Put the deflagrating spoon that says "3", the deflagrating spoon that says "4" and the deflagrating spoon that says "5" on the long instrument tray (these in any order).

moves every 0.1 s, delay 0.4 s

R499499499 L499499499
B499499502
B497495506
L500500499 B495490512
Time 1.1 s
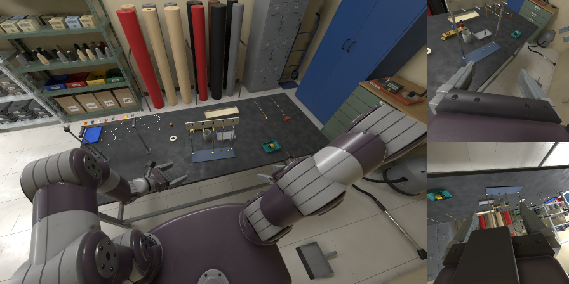C553 R563667331458575551415487449094e579555296 L458661330561549562574494433094e430566279

B493484518
B490479525
B487474531
B485469537
B483464542
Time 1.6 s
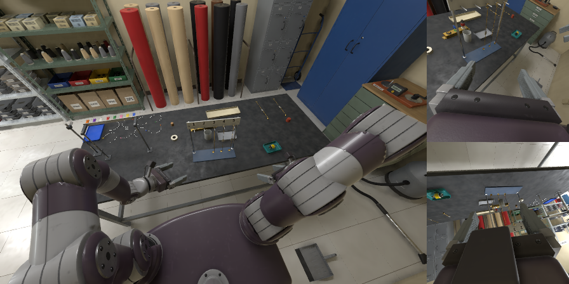C553 R563667330458575551415488449094e580555295 L459662330561549562574494432094e431566279

B482460548
R501500500 B480455553
B478450558
B476447562
L502499500 B475444566
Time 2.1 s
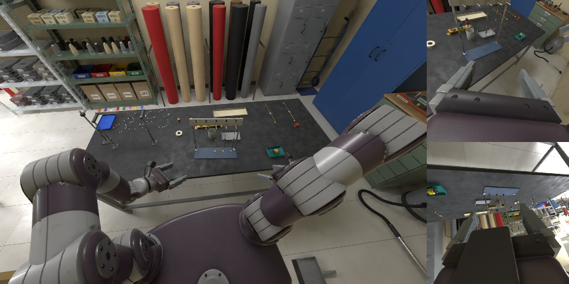C553 R563667331458575551415487449094e578554295 L459661330561549562574494432094e429566281

B474440570
B473437574
B472434577
B472433578
B471431580
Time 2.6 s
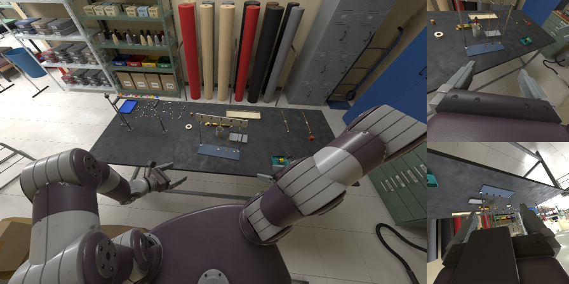C553 R563667331458575551415487449094e578555295 L459661330561549562574494432094e428566282

B470430581
B470430582
B470429583
B470429583
B470429583
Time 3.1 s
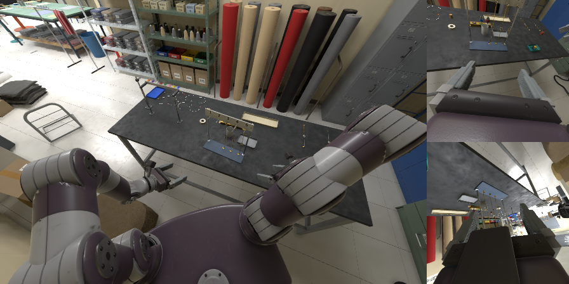C553 R563667331458575551415487449094e577555295 L458661330561549562574494433094e427566282

B471431581
B471432579
B471433578
B472436575
B474439571
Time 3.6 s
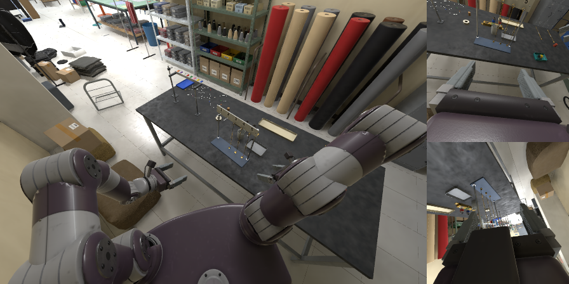C553 R563667331458575551415487449094e577555295 L458661330561549562574494433094e427566282

B475441569
B476445565
B477449560
B479453555
B481457550
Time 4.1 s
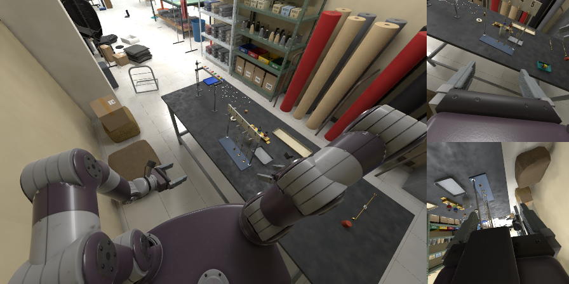C553 R563667331458575551415487449094e577555295 L458661330561549562574494433094e427566282

B482461546
B484467540
B486472534
B489476528
B491481522
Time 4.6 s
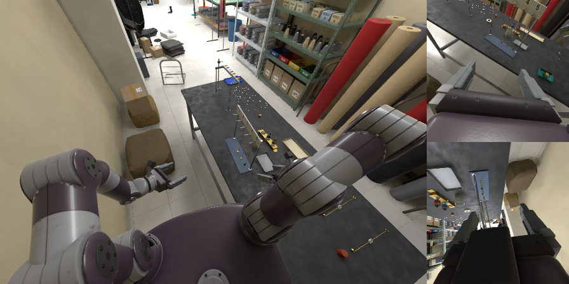C553 R563667331458575551415487449094e577555295 L458661330561549562574494433094e428566281

B494487516
B496493509
hold
hold
hold
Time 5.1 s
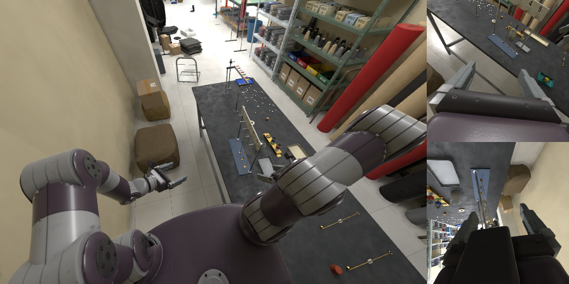C553 R562667331458575551415487449094e578554296 L458661330561549562574494433094e428566280

hold
hold
hold
hold
hold
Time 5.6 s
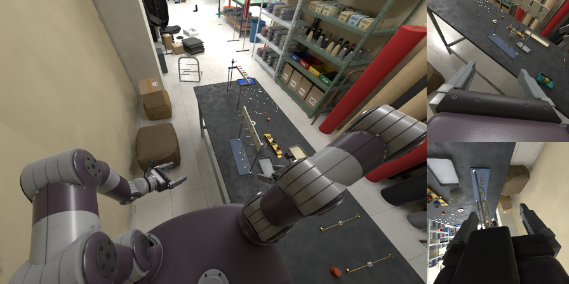C553 R563667331458575551415487449094e580555296 L459661330561549562574494433094e430566279

hold
R499501499 L499501499
R499505499e500506500 L499505499e500506500
R500511500e499511500 L500511500e500512500
R500516500e499517500 L500516500e501517499
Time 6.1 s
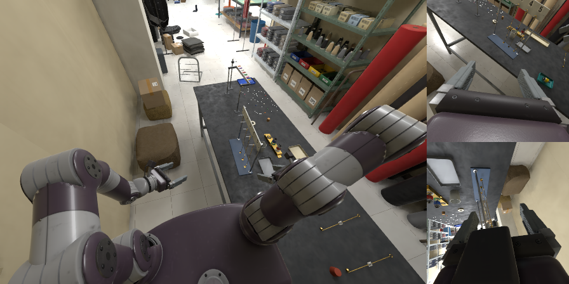C553 R563667331458575551415487449094e579555296 L458661330561549562574494433094e430566279

R499520499e501521500 L499521499e500521500
R499525499e503525501 L499525499e498525502
R499526499e503526502 L499526499e499526503
R499525500e501525501 L499525500e500525501
R499522500e499522500 L499522500e500523500
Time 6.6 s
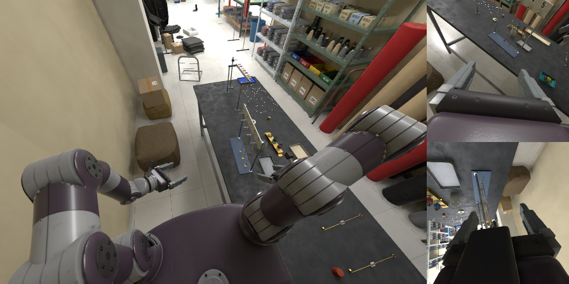C553 R563667331458575551415487449094e579554296 L458662330561549562574494433094e430565279

R499521499e499522499 L500521499e500522500
R500520499e500521499 L500521499e500522500
R500521499e501522500 L500522499e500522500
R500520499e500521500 L499521499e500521499
R499521500e500521500 L499521499e500521500
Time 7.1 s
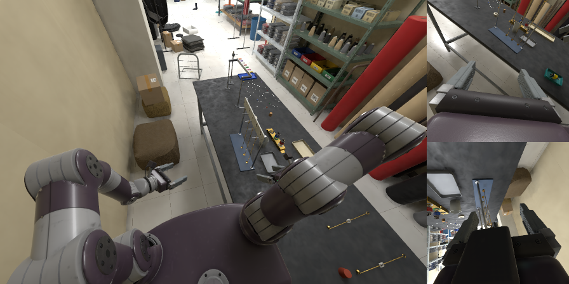C553 R563669331458575551415487449094e580555296 L458663330561549562574494432094e429567280

R499520500e499520500 L499520499e500520499
R499520499e499521500 L500520499e500520499
R500520499e499521499 L500521499e500521500
R500521499e500522500 L499522500e500522500
R500521500e500522500 L499521500e500522499
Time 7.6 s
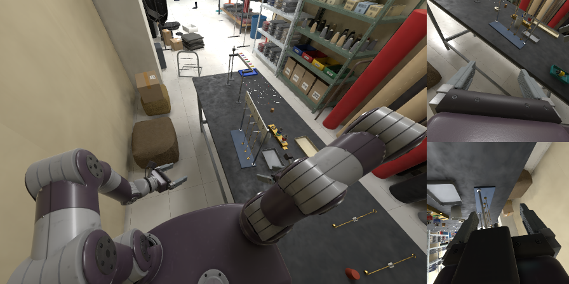C553 R563669331458575551415487449094e580555297 L458663330561549562574494433094e429567280

R499522500e500522500 L499521499e500522500
R499521499e500522500 L500521499e500522500
R499520499e500521500 L500521499e500521500
R500519499e499520500 L499519500e500520500
R500516500e497518499 L499516499e501517498
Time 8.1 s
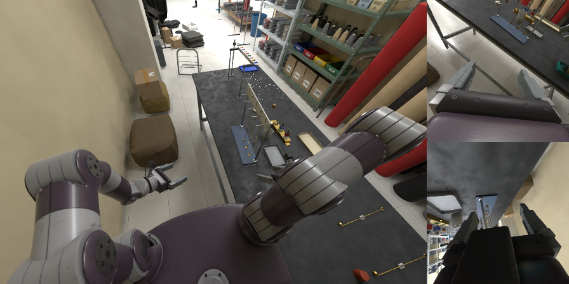C553 R563668331458575551415487449094e580555296 L458663330561549562574494432094e429567280

R499512500e496514498 L499513499e502514496
R499506499e497507499 L499507500e501508498
L499502500
hold
hold
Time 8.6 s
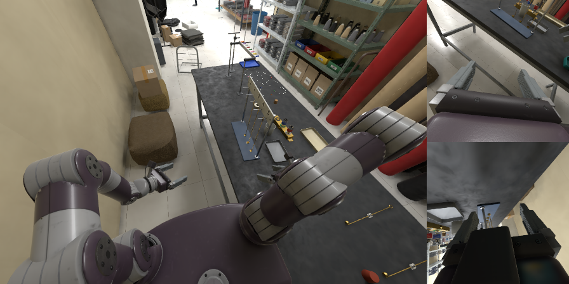C553 R563668331458575551415487449094e580555296 L458662330561549562574494433094e430566279

hold
R500496504503500497496
R501492509505499493486
R502488512504495486500
R503486513502491479489
R503486512497486473500
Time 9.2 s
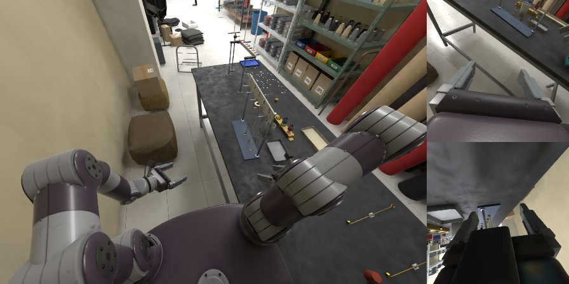C553 R563667331458575551415487449094e579555296 L458662330561549562574494433094e430567279

R503489509491484469491
R502491506488484468500
R501493504487485468490
R499496502486485468500
R497498499485485468492
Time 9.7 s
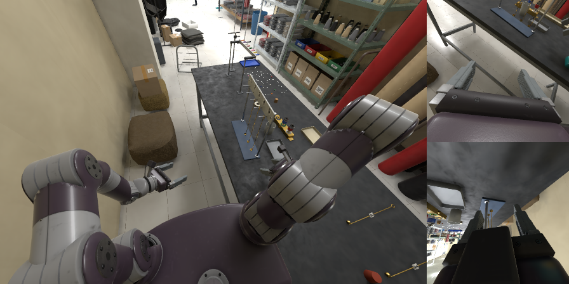C553 R564662336475583550423513438069e565547295 L458662330561549562574494433094e430567279

R494499497486485467500
R492498496487485467500
R491494498489483468500
R489489501489481469500
R484483507489478471500
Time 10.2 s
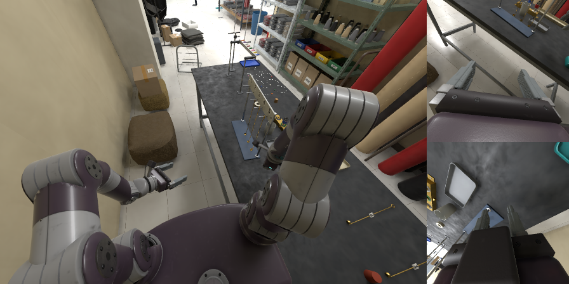C553 R565659338517595526459531414042e545542295 L458662330561549562574494433094e430567279

R477478515489475475500
R470473528489473482500
R467470537489472488500
R472471539491474493500
R479474536494478496500
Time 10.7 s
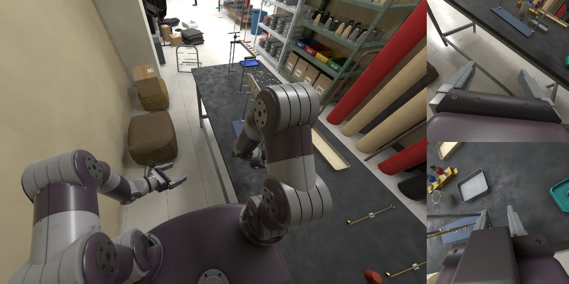C553 R559655339561576522506523403042e530546303 L458662330561549562574494433094e430567279

R486479528498484497500 L501499499
R492486517500490498500
R496493507
R499497502
hold
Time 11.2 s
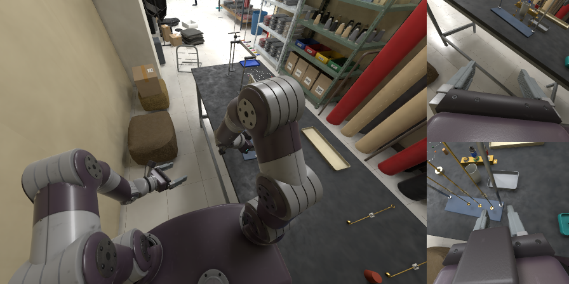C553 R545641356562568540553501415042e524542301 L459662330561549562574494433094e430567279

R501500499500500500500
R501499499500500500497
R504500502500499499500
R507501505501499498488
R514503510503500495500
R520503514504499493479
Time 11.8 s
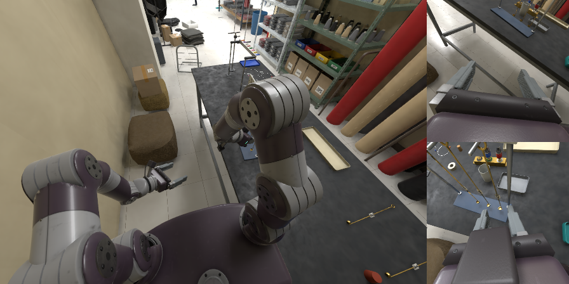C553 R542637361560567545560500420042e524541299 L459662330561549562574494433094e430567279

R522504516505499493500
R521503516505499493485
R517502512504499494500
R511500507503499496500
R505500502
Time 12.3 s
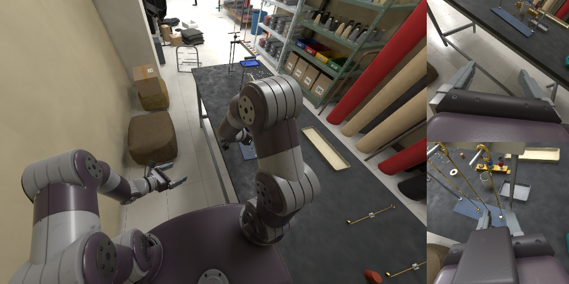C553 R549639366564560548561499421022e525544304 L459662330561549562574494433094e430567279

R502499500501500499500
hold
R500499499500500500482
hold
hold
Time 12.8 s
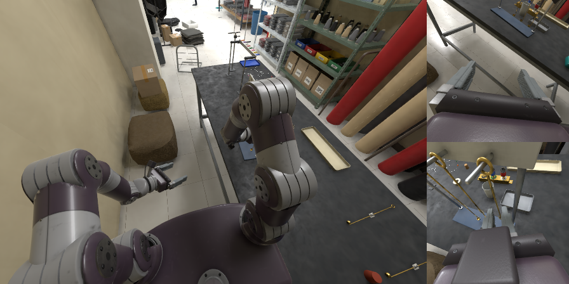C553 R555640371567554552562498421019e525547310 L459662330561549562574494433094e430567279

hold
hold
hold
R500499500
R498497499
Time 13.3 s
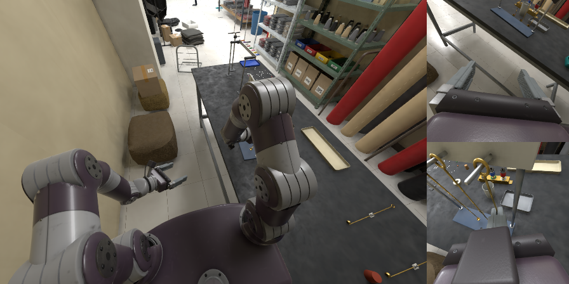C553 R555640371567553552562499421002e525548310 L459662330561549562574494433094e430567279

R492496498
R485496497
R480496496
R477497496
R479498496
R484497495500501500500
R497495486501505499500
R511493475502510497500
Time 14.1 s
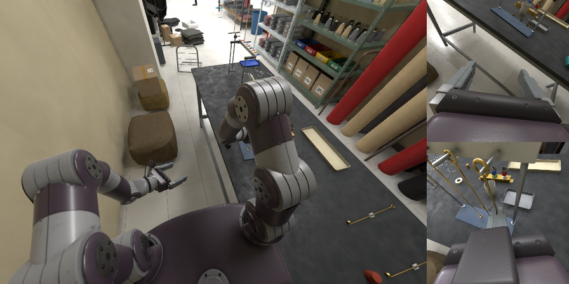C553 R550638370567553552562498421002e523547308 L459662330561549562574494433094e430567279

R528491462503515495500
R542489454504519494500
R549488452506522493500
R552487453509523494500
R554488458513524497500
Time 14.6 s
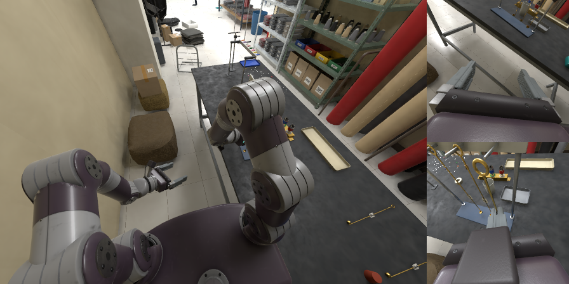C553 R545636364571551548556498417002e519546306 L459662330561549562574494433094e430567279

R557491463516524500500
R560496469519524504500
R562500476523523507500
R562504485525522511500
R561508494526519513500
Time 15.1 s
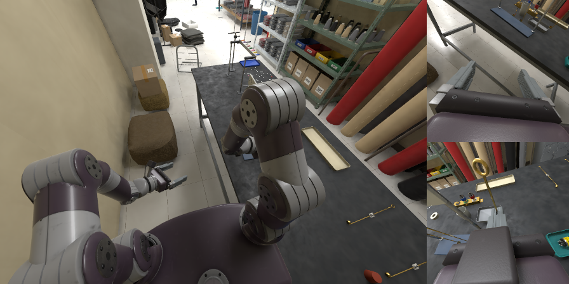C553 R569630342589540524523508403002e527544302 L459662330561549562573494432094e430567279

R561512505525514515500
R558514513523509516500
R556515521522505517500
R555515527521502518500
R553517530520499518500
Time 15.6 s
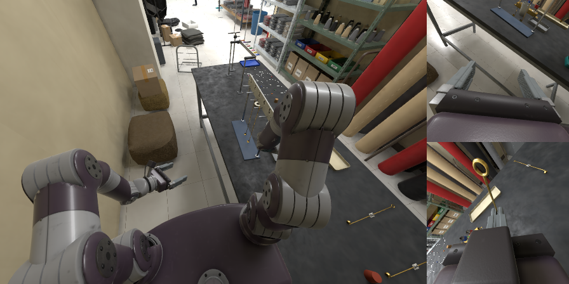C553 R601632333587549505479545413002e543542298 L458662330561549562573494432094e430567279

R551518532519497518500
R549520534519496519500
R547521534520495520500
R546524535522496520500
R545526535523497520500
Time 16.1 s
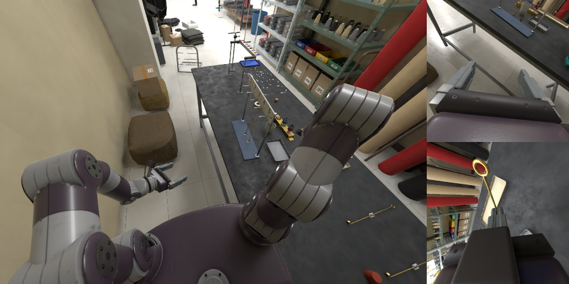C553 R630641344569570519454562437002e561547300 L458662330561549562574494432094e430567279

R545526535524497519500
R544526534524498517500
R542526531523500514500
R537525527522501511500
R527518519517501507500
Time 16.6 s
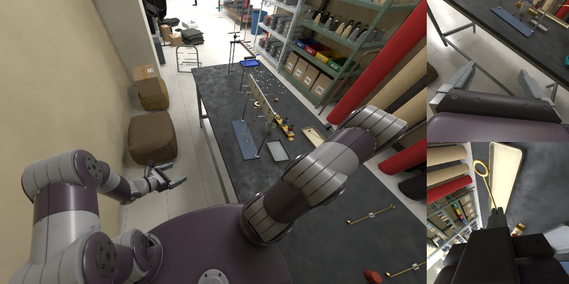C553 R654655363539578548434560456002e587564305 L458662330561549562574494432094e430567279

R516511511512501503500
R508504504
hold
R500498499501500500500
hold
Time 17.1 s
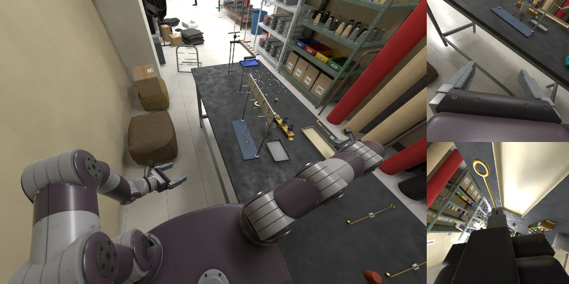C553 R673669378520564574419554476002e606599307 L458662330561549562574494433094e429567279

hold
hold
hold
R498498499
R498497498
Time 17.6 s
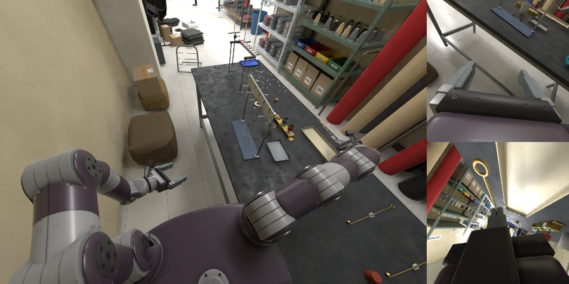C553 R675671380520560578419554479002e608605307 L458662330561549562574494433094e429567279

hold
hold
hold
R497502499496502501500
R495506498492503502500
R493511496487504503500
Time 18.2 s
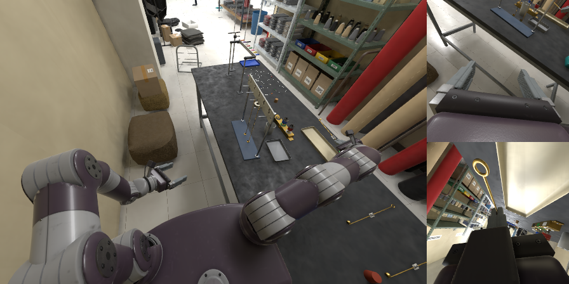C553 R675670379520560578419554479002e608605306 L458662330561549562574494433094e429567279

R493514495484505503500
R493517496485506502500
R495518496488505502500
R496519497
R498516498498501500500
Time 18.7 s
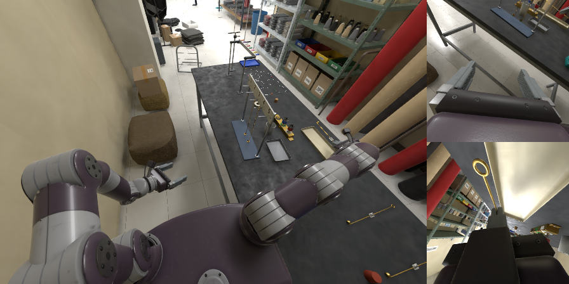C553 R673674378521570568416549476002e607603309 L458662330561549562574494433094e429567279

R499511499
R499505499500500500511
hold
hold
hold
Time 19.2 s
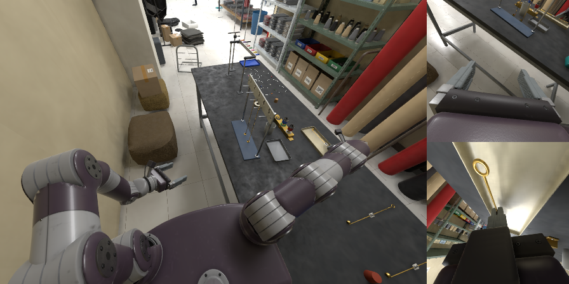C553 R671684377523580556414543474002e605605312 L458662330561549562574494433094e429567279

hold
hold
hold
hold
hold
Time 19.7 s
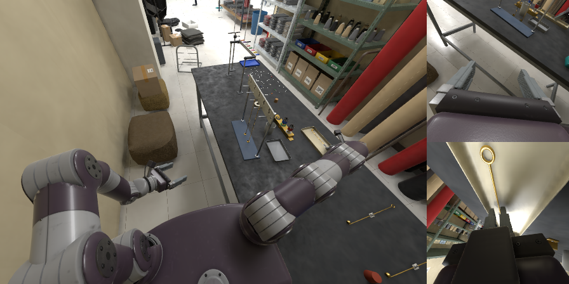C553 R672684377523579556414543474013e605607313 L458662330561549562574494433094e429567279

hold
hold
hold
hold
hold
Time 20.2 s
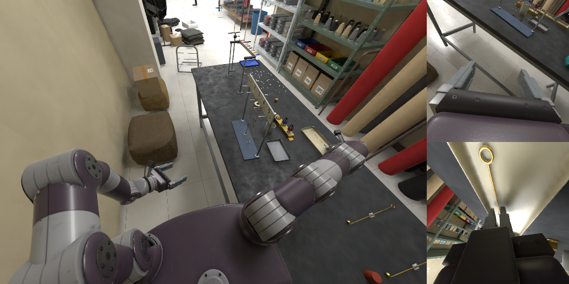C553 R672684377523580556414543474013e605607313 L458662330561549562574494433094e429567279

R498496499
R496492499
R493484498500500499500
R488479494498499498503
R476475486492495493500
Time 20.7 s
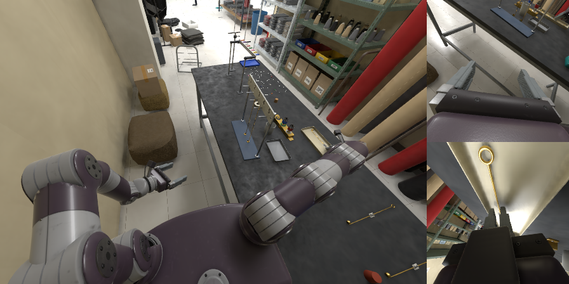C553 R672684377523580556414543474013e605607313 L458662330561549562574494433094e429567279

R462475477486491488505
R451476469482488483500
R447478466481487481507
R446480465482487480500
R447483465483488481506
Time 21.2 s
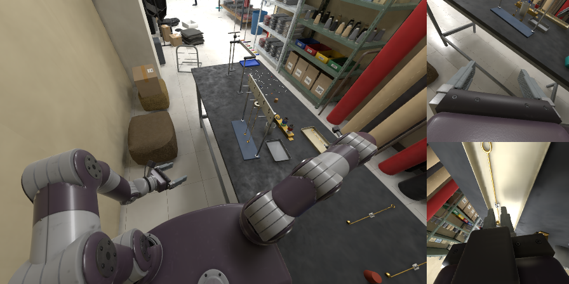C553 R664676374526581552418547467021e602593312 L458662330561549562574494433094e429567279

R446486465483488481500
R445487466482488481506
R444488469482489483500
R444489472483490484500e462479497
R442490476483490486500
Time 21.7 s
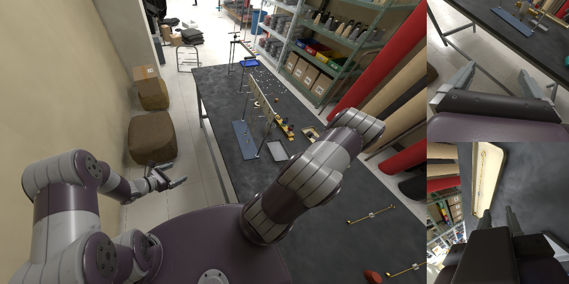C553 R638665357546582535448557436034e580566308 L458662330561549562574494433094e430567279

R440491479484490489500
R439491482484490491500
R438492484485490492500
R437493487486489493500
R437493489487488494500
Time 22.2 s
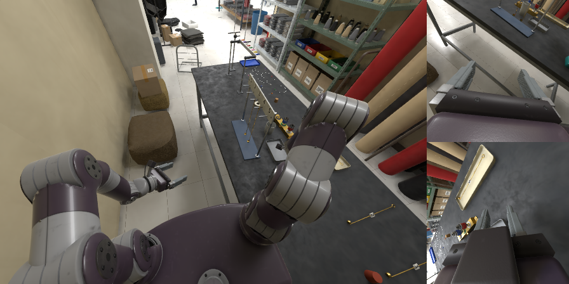C553 R609658343563574523479546414040e559553305 L458661330561549562574494433094e430566279

R437492493487486496500
R437491499487485497500
R439489511488482498500
R444486523488481499500
R452482537490480500500
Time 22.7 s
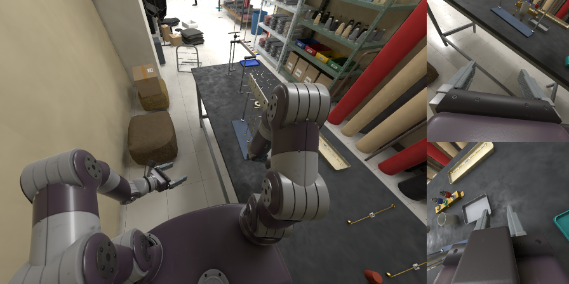C553 R577653336569569520503524403040e539547305 L459661330561549562574494433094e430566278

R462480548492480499500
R474479557495480498500
R484480560498482497500
R493482557500485496500
R498484549502488496500
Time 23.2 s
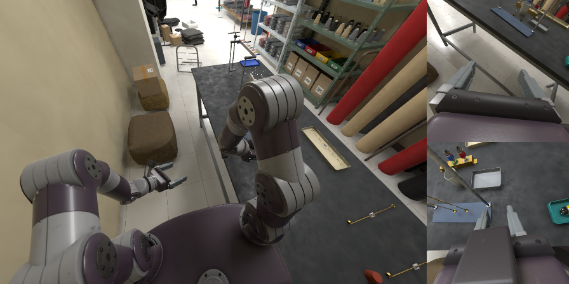C553 R549646347565571528536504407040e524543303 L459661330561549562574494433094e431566279

R500488535502491497500
R500492522502494498500
R500495510
R500497503501499499500
R500499500
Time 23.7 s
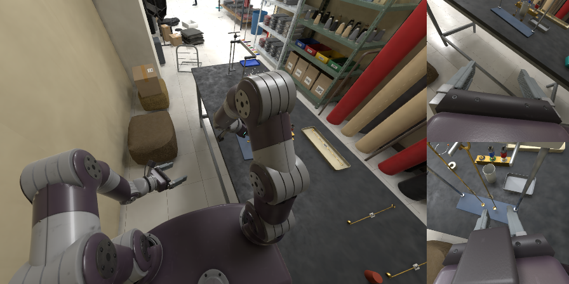C553 R543638374560569542559498419040e523544308 L459661330561549562574494433094e430566278

hold
hold
hold
R501499499
R502499499
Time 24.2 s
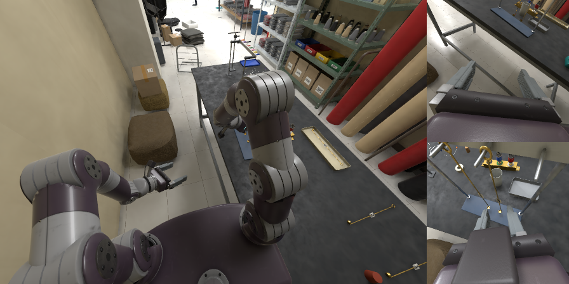C553 R543636378559567545562498421040e523544310 L459661330561549562574494433094e430566278

hold
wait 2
R505501502502500499495
R511503506504500496484
R518505510506500494500
R522506513507500492494
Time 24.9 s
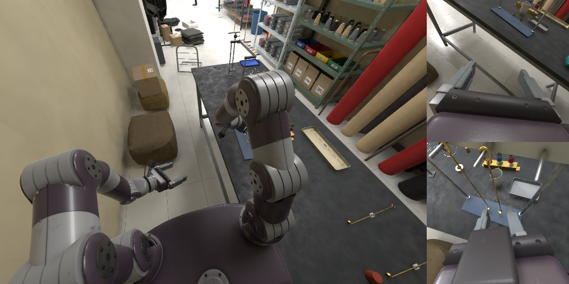C553 R543636378559567545562498421040e524544310 L459661330561549562574494433094e430566278

R520506512507499493500
R514504508505499495500
R507501503503500497500
hold
hold
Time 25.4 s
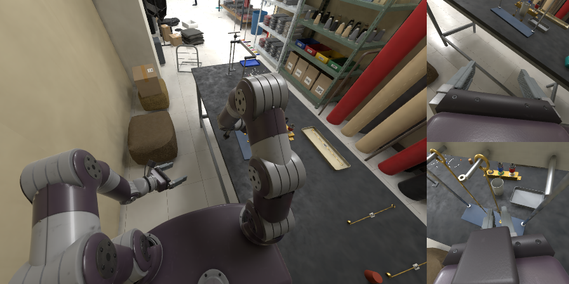C553 R551639383565557550562499421018e524548315 L459661330561549562574494433094e430566278

R500499499501500500482
hold
hold
hold
hold
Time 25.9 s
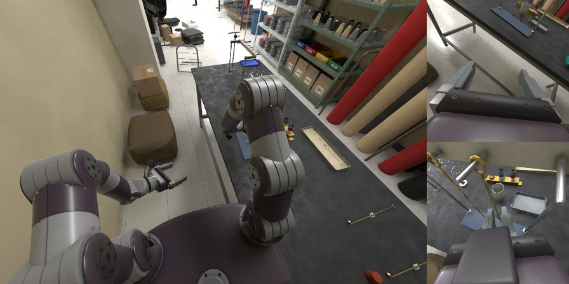C553 R553640385567553552562499421017e524551318 L459661330561549562574494433094e430566278

R501499499500500500500
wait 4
R499498499
R496496498
R492495498
R485496497
R479497496
R478497495
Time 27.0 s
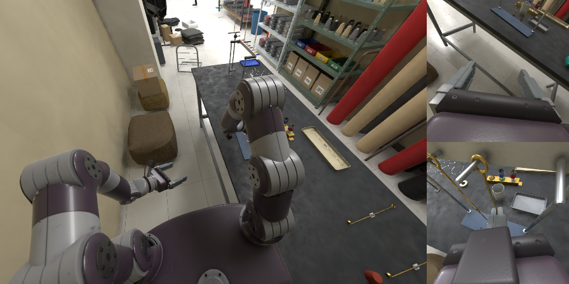C553 R553640385567553552562499421002e524551318 L459661330561549562574494433094e430566278

R481497495
R483497494500501500500
R487496489500503500500
R501494469499511499500
R516490447499519498500
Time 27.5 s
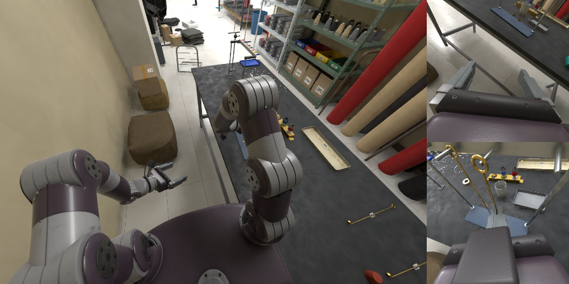C553 R545638383567553552562499421002e520550316 L459661330561549562574494433094e430566278

R524488436500523496500
R527487434501524495500
R531487436502525494500
R536487440503525494500
R541487444505526494500
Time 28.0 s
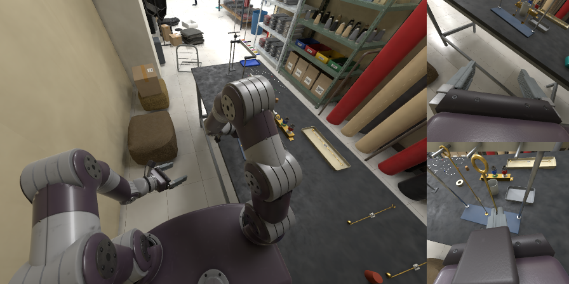C553 R543635371574552542550498414002e517548311 L459661330561549562574494432094e431566278

R547488448508527494500
R553493458513525495500
R557498468517523498500
R561503479521519501500
R562508489524515505500
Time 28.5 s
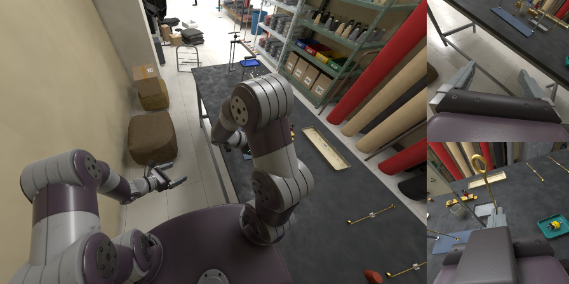C553 R560629340590543510510501401002e522543304 L459661330561549562573494432094e431566279

R562512499525511508500
R561513508527507511500
R558514516527503513500
R557514521527501516500
R555516525525499518500
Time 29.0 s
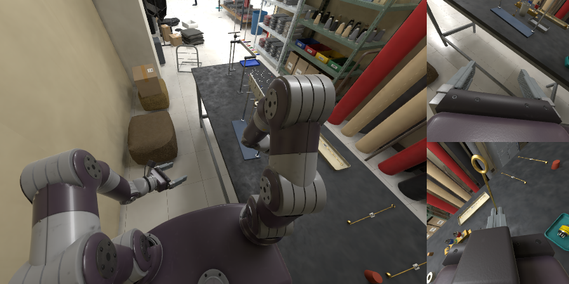C553 R589629326589545488472531409002e537541302 L458661330561549562573494432094e430566279

R553519529524497520500
R549523532524496522500
R546526534524496524500
R543528535523496525500
R542528537523496524500
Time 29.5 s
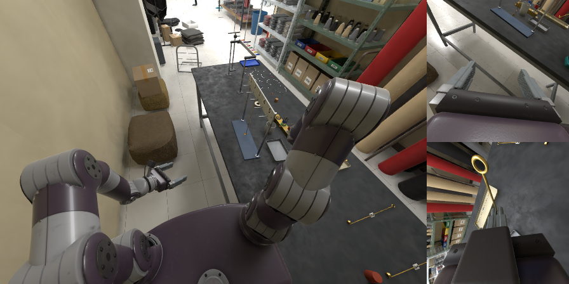C553 R619638335573568507453557433002e555542298 L458661330561549562573494432094e430566279

R541528538523497522500
R541527537524498521500
R540528535523498518500
R538528532522500514500
R533525527518501510500
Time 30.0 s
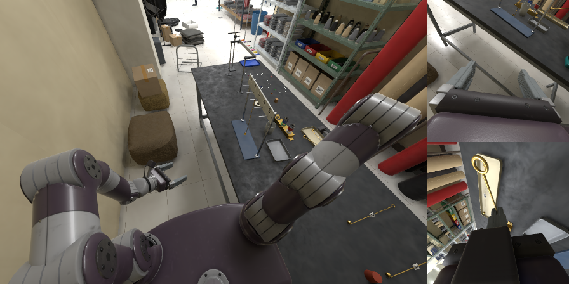C553 R642654353538583541430555453002e581554302 L458661330561549562574494432094e430566279

R526520521514502506500
R518513514510503504500
R511508508507502502500
R505503503
hold
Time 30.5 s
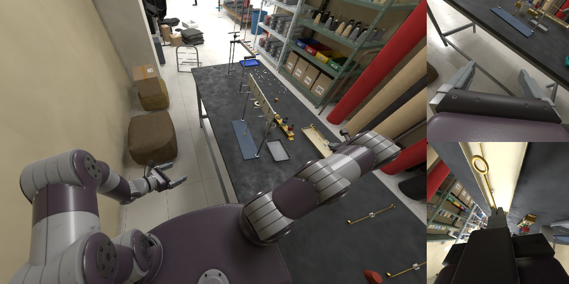C553 R661669372512571569415544470002e604586306 L458661330561549562574494433094e429566278

hold
hold
hold
hold
R498498499
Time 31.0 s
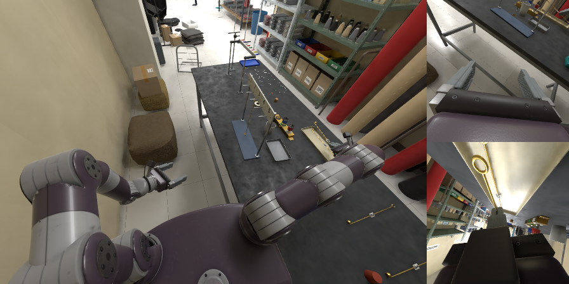C553 R667674376511564576413543476002e608599306 L458661330561549562574494433094e429566278

hold
hold
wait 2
R499501499498501500500
R499503500496502499500
R499506500491504497500
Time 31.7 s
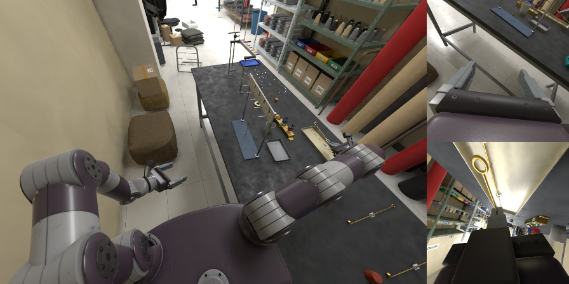C553 R667673376511564576413543476002e608598306 L458661330561549562574494433094e430566278

R499510500487505496500
R499514500485506496500
R499515500486506496500
R499514500491504497500
R500511500
R499507499
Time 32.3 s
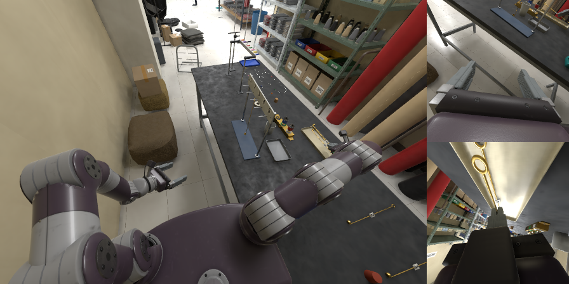C553 R667677376517572567413543475002e606597309 L458661330561549562574494433094e430566279

R499503499500500500511
hold
hold
R499499499
hold
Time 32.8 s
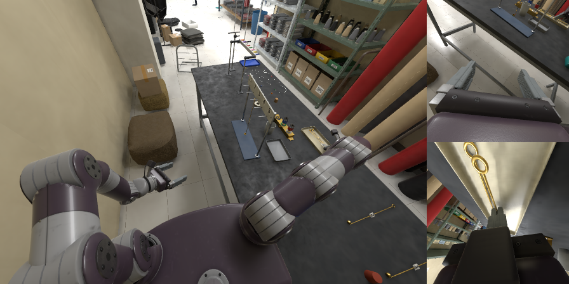C553 R667684377523580556414543474002e604599313 L458661330561549562574494433094e430566278

hold
hold
hold
hold
hold
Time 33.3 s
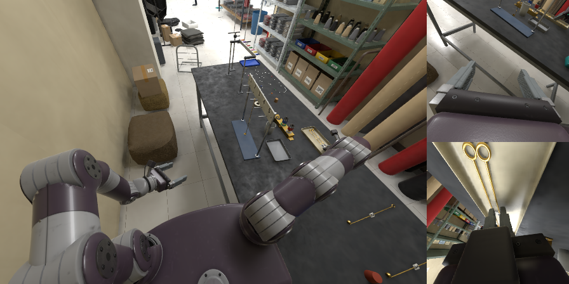C553 R667684377523580556414543474013e604599313 L458661330561549562574494433094e430566278

R498496499
R496493498
R494486497
R490481495499499499503
R478478488493496494500
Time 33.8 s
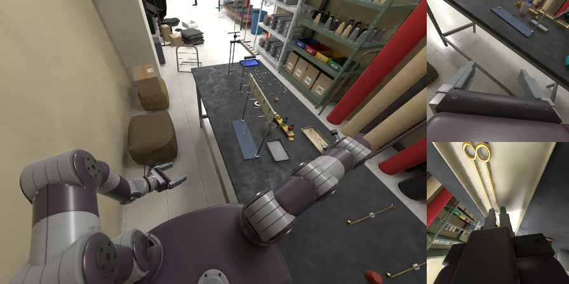C553 R667684377523580556414543474013e604599313 L458661330561549562574494433094e430566278

R464478479487492489503
R453477472482489485500
R448480468480487483506
R447483468481487483500
R448486468484487484506
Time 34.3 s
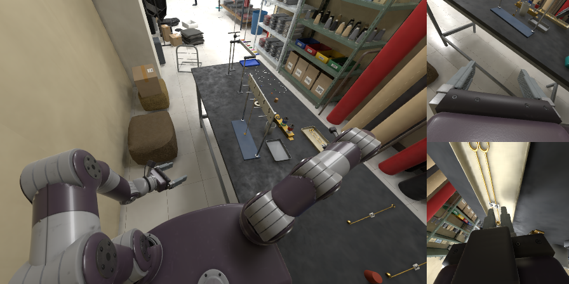C553 R660676373526581552417547468019e601588313 L458661330561549562574494433094e429566278

R447487468485487484500
R444488468485486484506
R443488470485486484500
R443489472486486485503
R442490476487486486500
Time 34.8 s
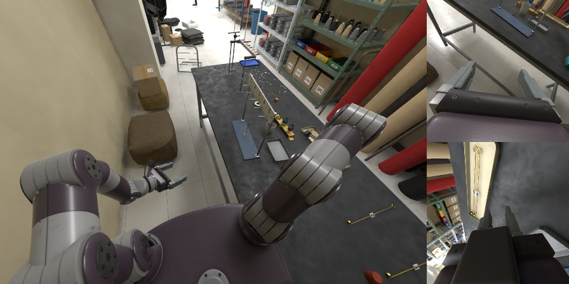C553 R635666358542584535444554437031e580564310 L458661330561549562574494433094e430566278

R440490480487487488500
R438491485488486489500e461488494
R436492489489485491500
R436493493491485493500
R436493497493485495500
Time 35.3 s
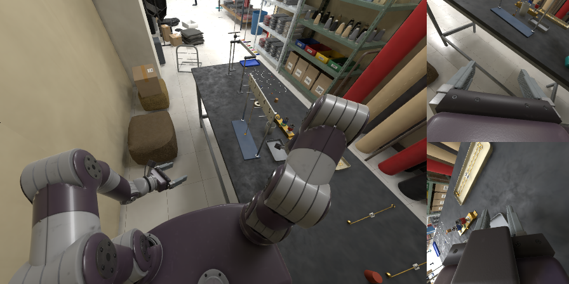C553 R606660345557577528478548415040e558553303 L458661330561549562574494433094e430566279

R435495502493484496500
R436495506494484497500
R436494513494484497500
R438493519494484497500
R445489531494484496500
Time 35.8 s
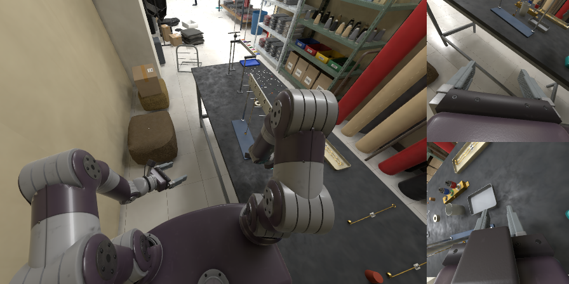C553 R573655341561573532508535407040e539547300 L459661330561549562574494433094e431566278

R456485541493485494500
R470481552492486492500
R484479558492488491500
R497478560493489491500
R505478560495490492500
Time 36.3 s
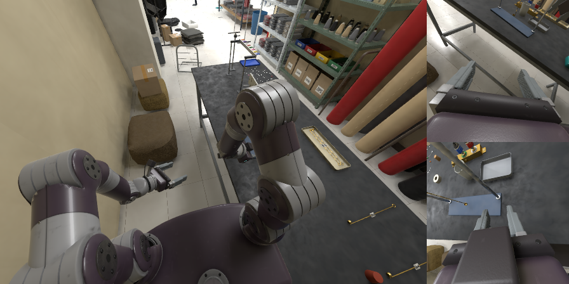C553 R543650351557572541536522410040e523545302 L459661330561549562574494433094e431566278

R509481552497491494500
R510484544498492495500
R508488531499494496500
R505491520500496497500
R502495510
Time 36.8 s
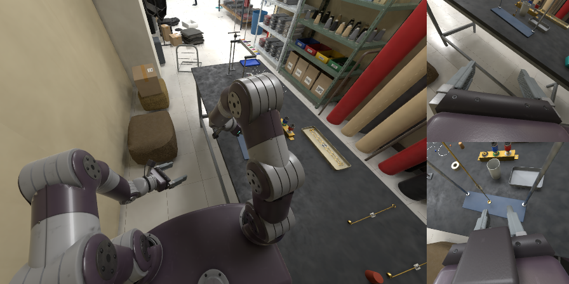C553 R538640380559569542555504417040e520547312 L459661330561549562574494433094e431566278

hold
hold
hold
hold
hold
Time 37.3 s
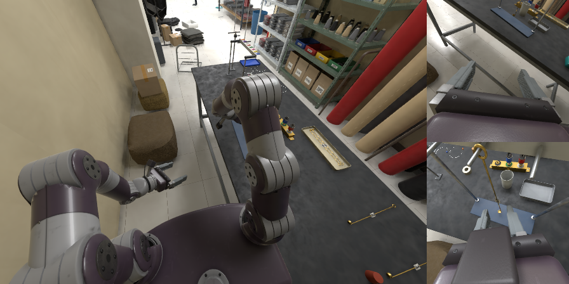C553 R541636392559567545561499421040e522550318 L459661330561549562574494433094e431566278

R501499499
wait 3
R505500503501499498495
R510502507503499496484
R517504511505500494500
R521505514506500492494
R518505513506500492500
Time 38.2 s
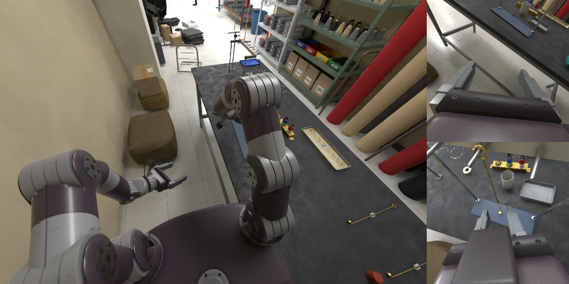C553 R541636393559566546562499421038e522550318 L459661330561549562574494433094e431566278

R513503509505500494500
R506500504
R502499500
hold
R500499499500500500482
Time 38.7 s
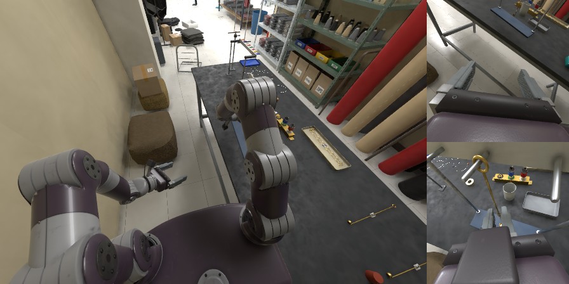C553 R549639399566555551562499421018e523555323 L459661330561549562574494433094e431566278

hold
hold
hold
hold
hold
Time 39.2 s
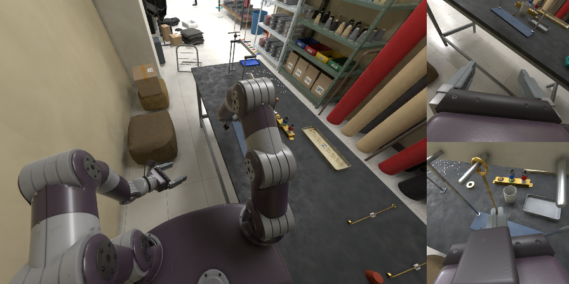C553 R550639400567554552562499421002e523556325 L459661330561549562574494433094e431566278

hold
R499498499
R496496498
R492495497
R485496496
R479497496
R478498496
R480497496
R483497494
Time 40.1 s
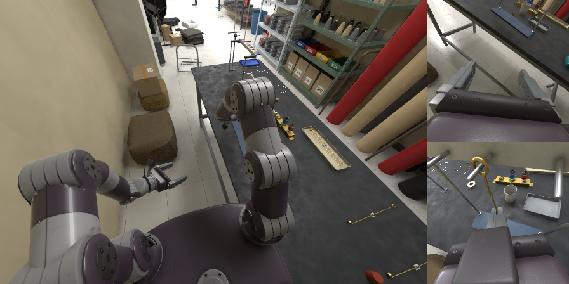C553 R548638399567554552562499421002e522556324 L459661330561549562574494433094e431566278

R486495487500502500500
R495492467499507500500
R505490446498512500500
R510488434498515500500
R513488431498517499500
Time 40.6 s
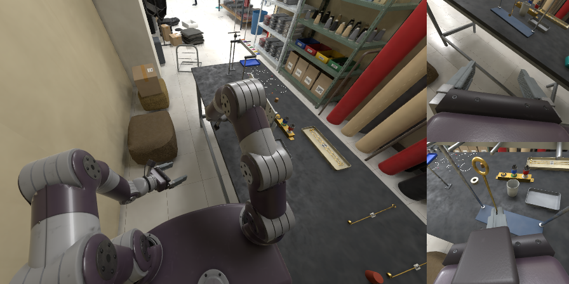C553 R538637397567553551561499421002e517556322 L459661330561549562574494433094e431566278

R517488433499518498500
R521490435500519496500
R527491436501520494500
R533491438503521493500
R540491442507522491500
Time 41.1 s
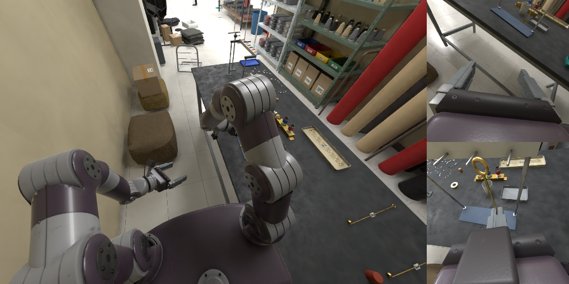C553 R540631369577554535543497410002e517547311 L459661330561549562573494432094e431566278

R546492448511522490500
R553495459515522491500
R558499470519521494500
R561505482522518500500
R562510492524514505500
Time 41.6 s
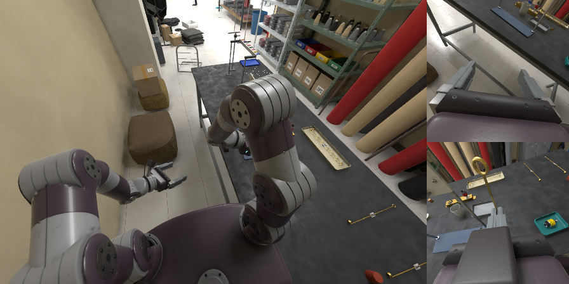C553 R557627338590542510510502401002e521542302 L459661330561549562573494432094e431566278

R563513499526511510500
R562515503527509514500
R559515508527506517500
R557516513527504519500
R557517518526503521500
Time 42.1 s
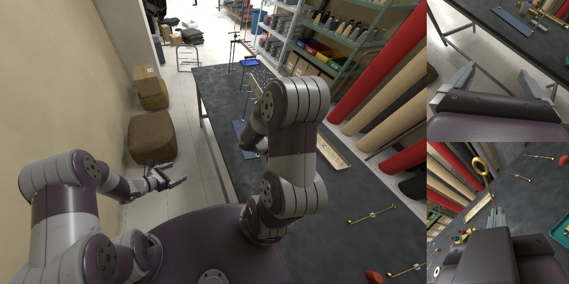C553 R588629327591542494477537410002e534542302 L458661330561549562573494432094e430566278

R554518522525502523500
R551521527524500525500
R548525531524498526500
R545527535523498525500
R542527537523498525500
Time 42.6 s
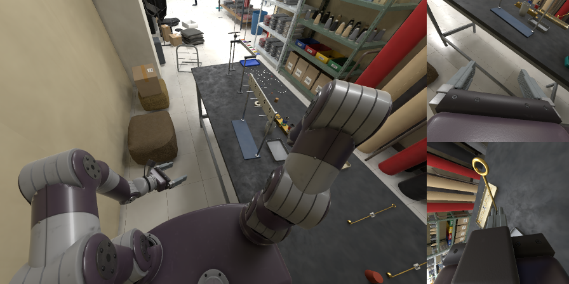C553 R618639335571569510451560437002e552542296 L458661330561549562573494432094e430566278

R541527539523497524500
R540527539523497522500
R538529538522498520500
R536529536521499517500
R531525531518500512500
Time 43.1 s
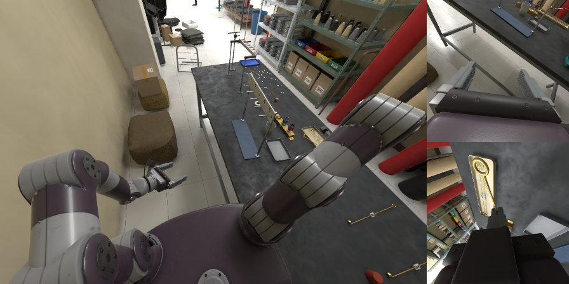C553 R641654352534584542424551459002e579552301 L458661330561549562574494432094e430566278

R524520525514501507500
R516513517510502504500
R510508509507502502500
R505503503504501501500
hold
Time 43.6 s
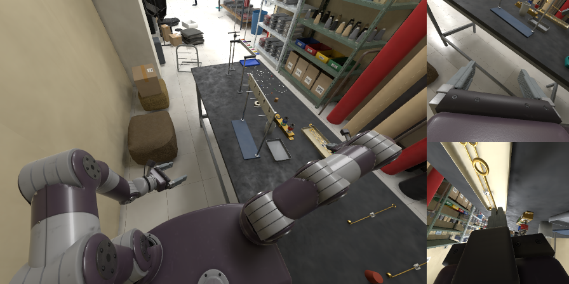C553 R658669371507572569411536472002e603583305 L458661330561549562574494433094e429566278

hold
hold
hold
hold
R498498499
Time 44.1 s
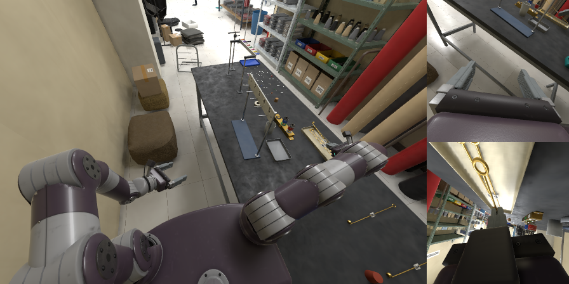C553 R662673375506567574410535476002e607595306 L458661330561549562574494433094e430566278

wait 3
R499500500498500499500
R499503500495501499500
R499506499491503498500
R499510498487504496500
R499513499485504495500
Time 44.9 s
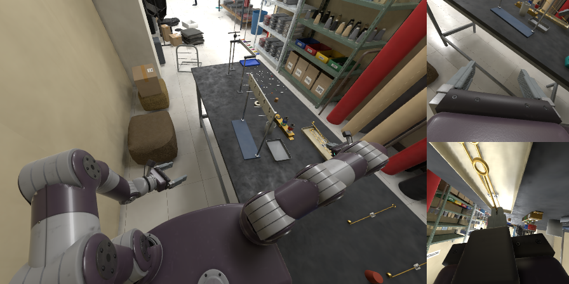C553 R662673375506567574410535476002e607595306 L458661330561549562574494433094e430566278

R499516499485504496500
R499515500490503497500
R500511499
R499506499
R499503499500500500511
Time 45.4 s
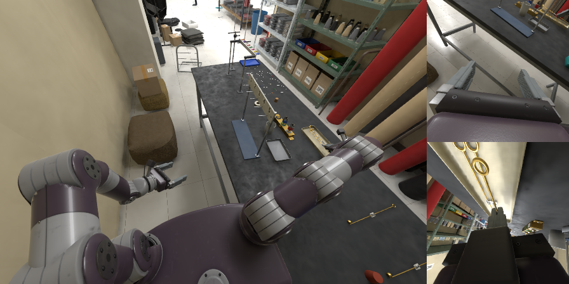C553 R662677375513578561410535474002e605593310 L458661330561549562574494433094e430566278

hold
hold
R500498499
hold
hold
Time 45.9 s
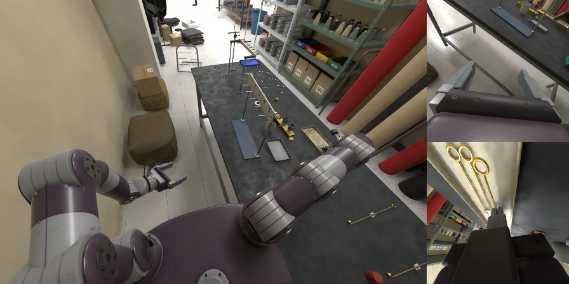C553 R662683375516583554410535473010e604596313 L458661330561549562574494433094e430566278

hold
R498495499
R496489498
R494480498
R491473496500500500520
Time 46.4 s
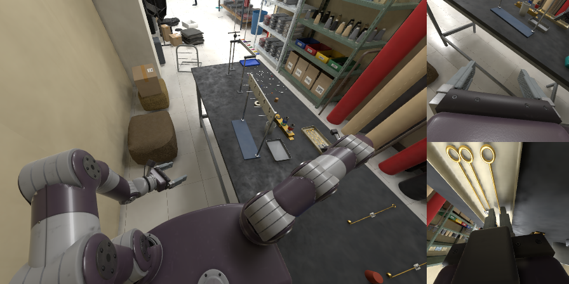C553 R662683375516583554410535473013e604596313 L458661330561549562574494433094e430566278

R486465490
R481460483500500500532
R478458478
R476459477500500501521
R477461477
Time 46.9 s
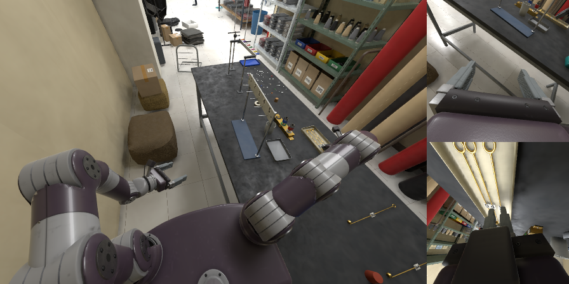C553 R660676374517583554411535473027e602589312 L458661330561549562574494433094e430566278

R478465479499500501508
R484474484
R489484490
R495492495500499501500
hold
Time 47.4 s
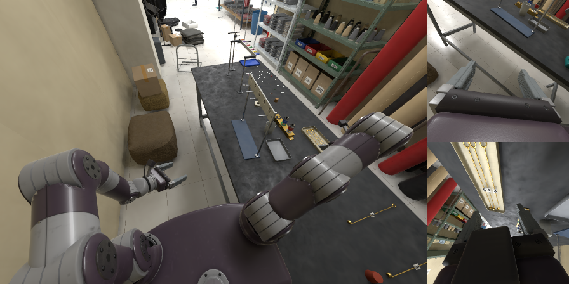C553 R650656365517582554410536474080e593565305 L458661330561549562574494433094e430566278

hold
hold
hold
hold
hold
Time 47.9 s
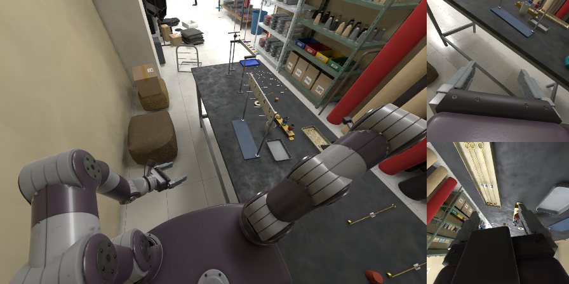C553 R645648360516583554410535473088e588558301 L458661330561549562574494433094e430566278

hold
hold
hold
hold
hold
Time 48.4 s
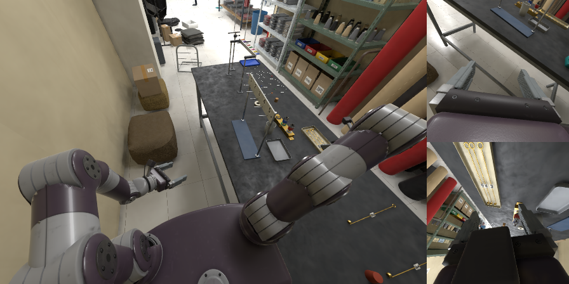C553 R645648360516583554410535473088e588558301 L458661330561549562574494433094e430566278

hold
hold
hold
hold
hold
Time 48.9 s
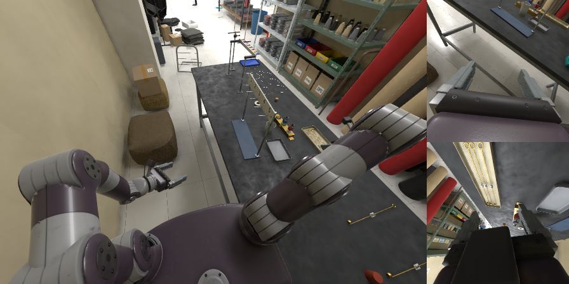C553 R645648360516583554410535473088e588558301 L458661330561549562574494433094e430566278

done
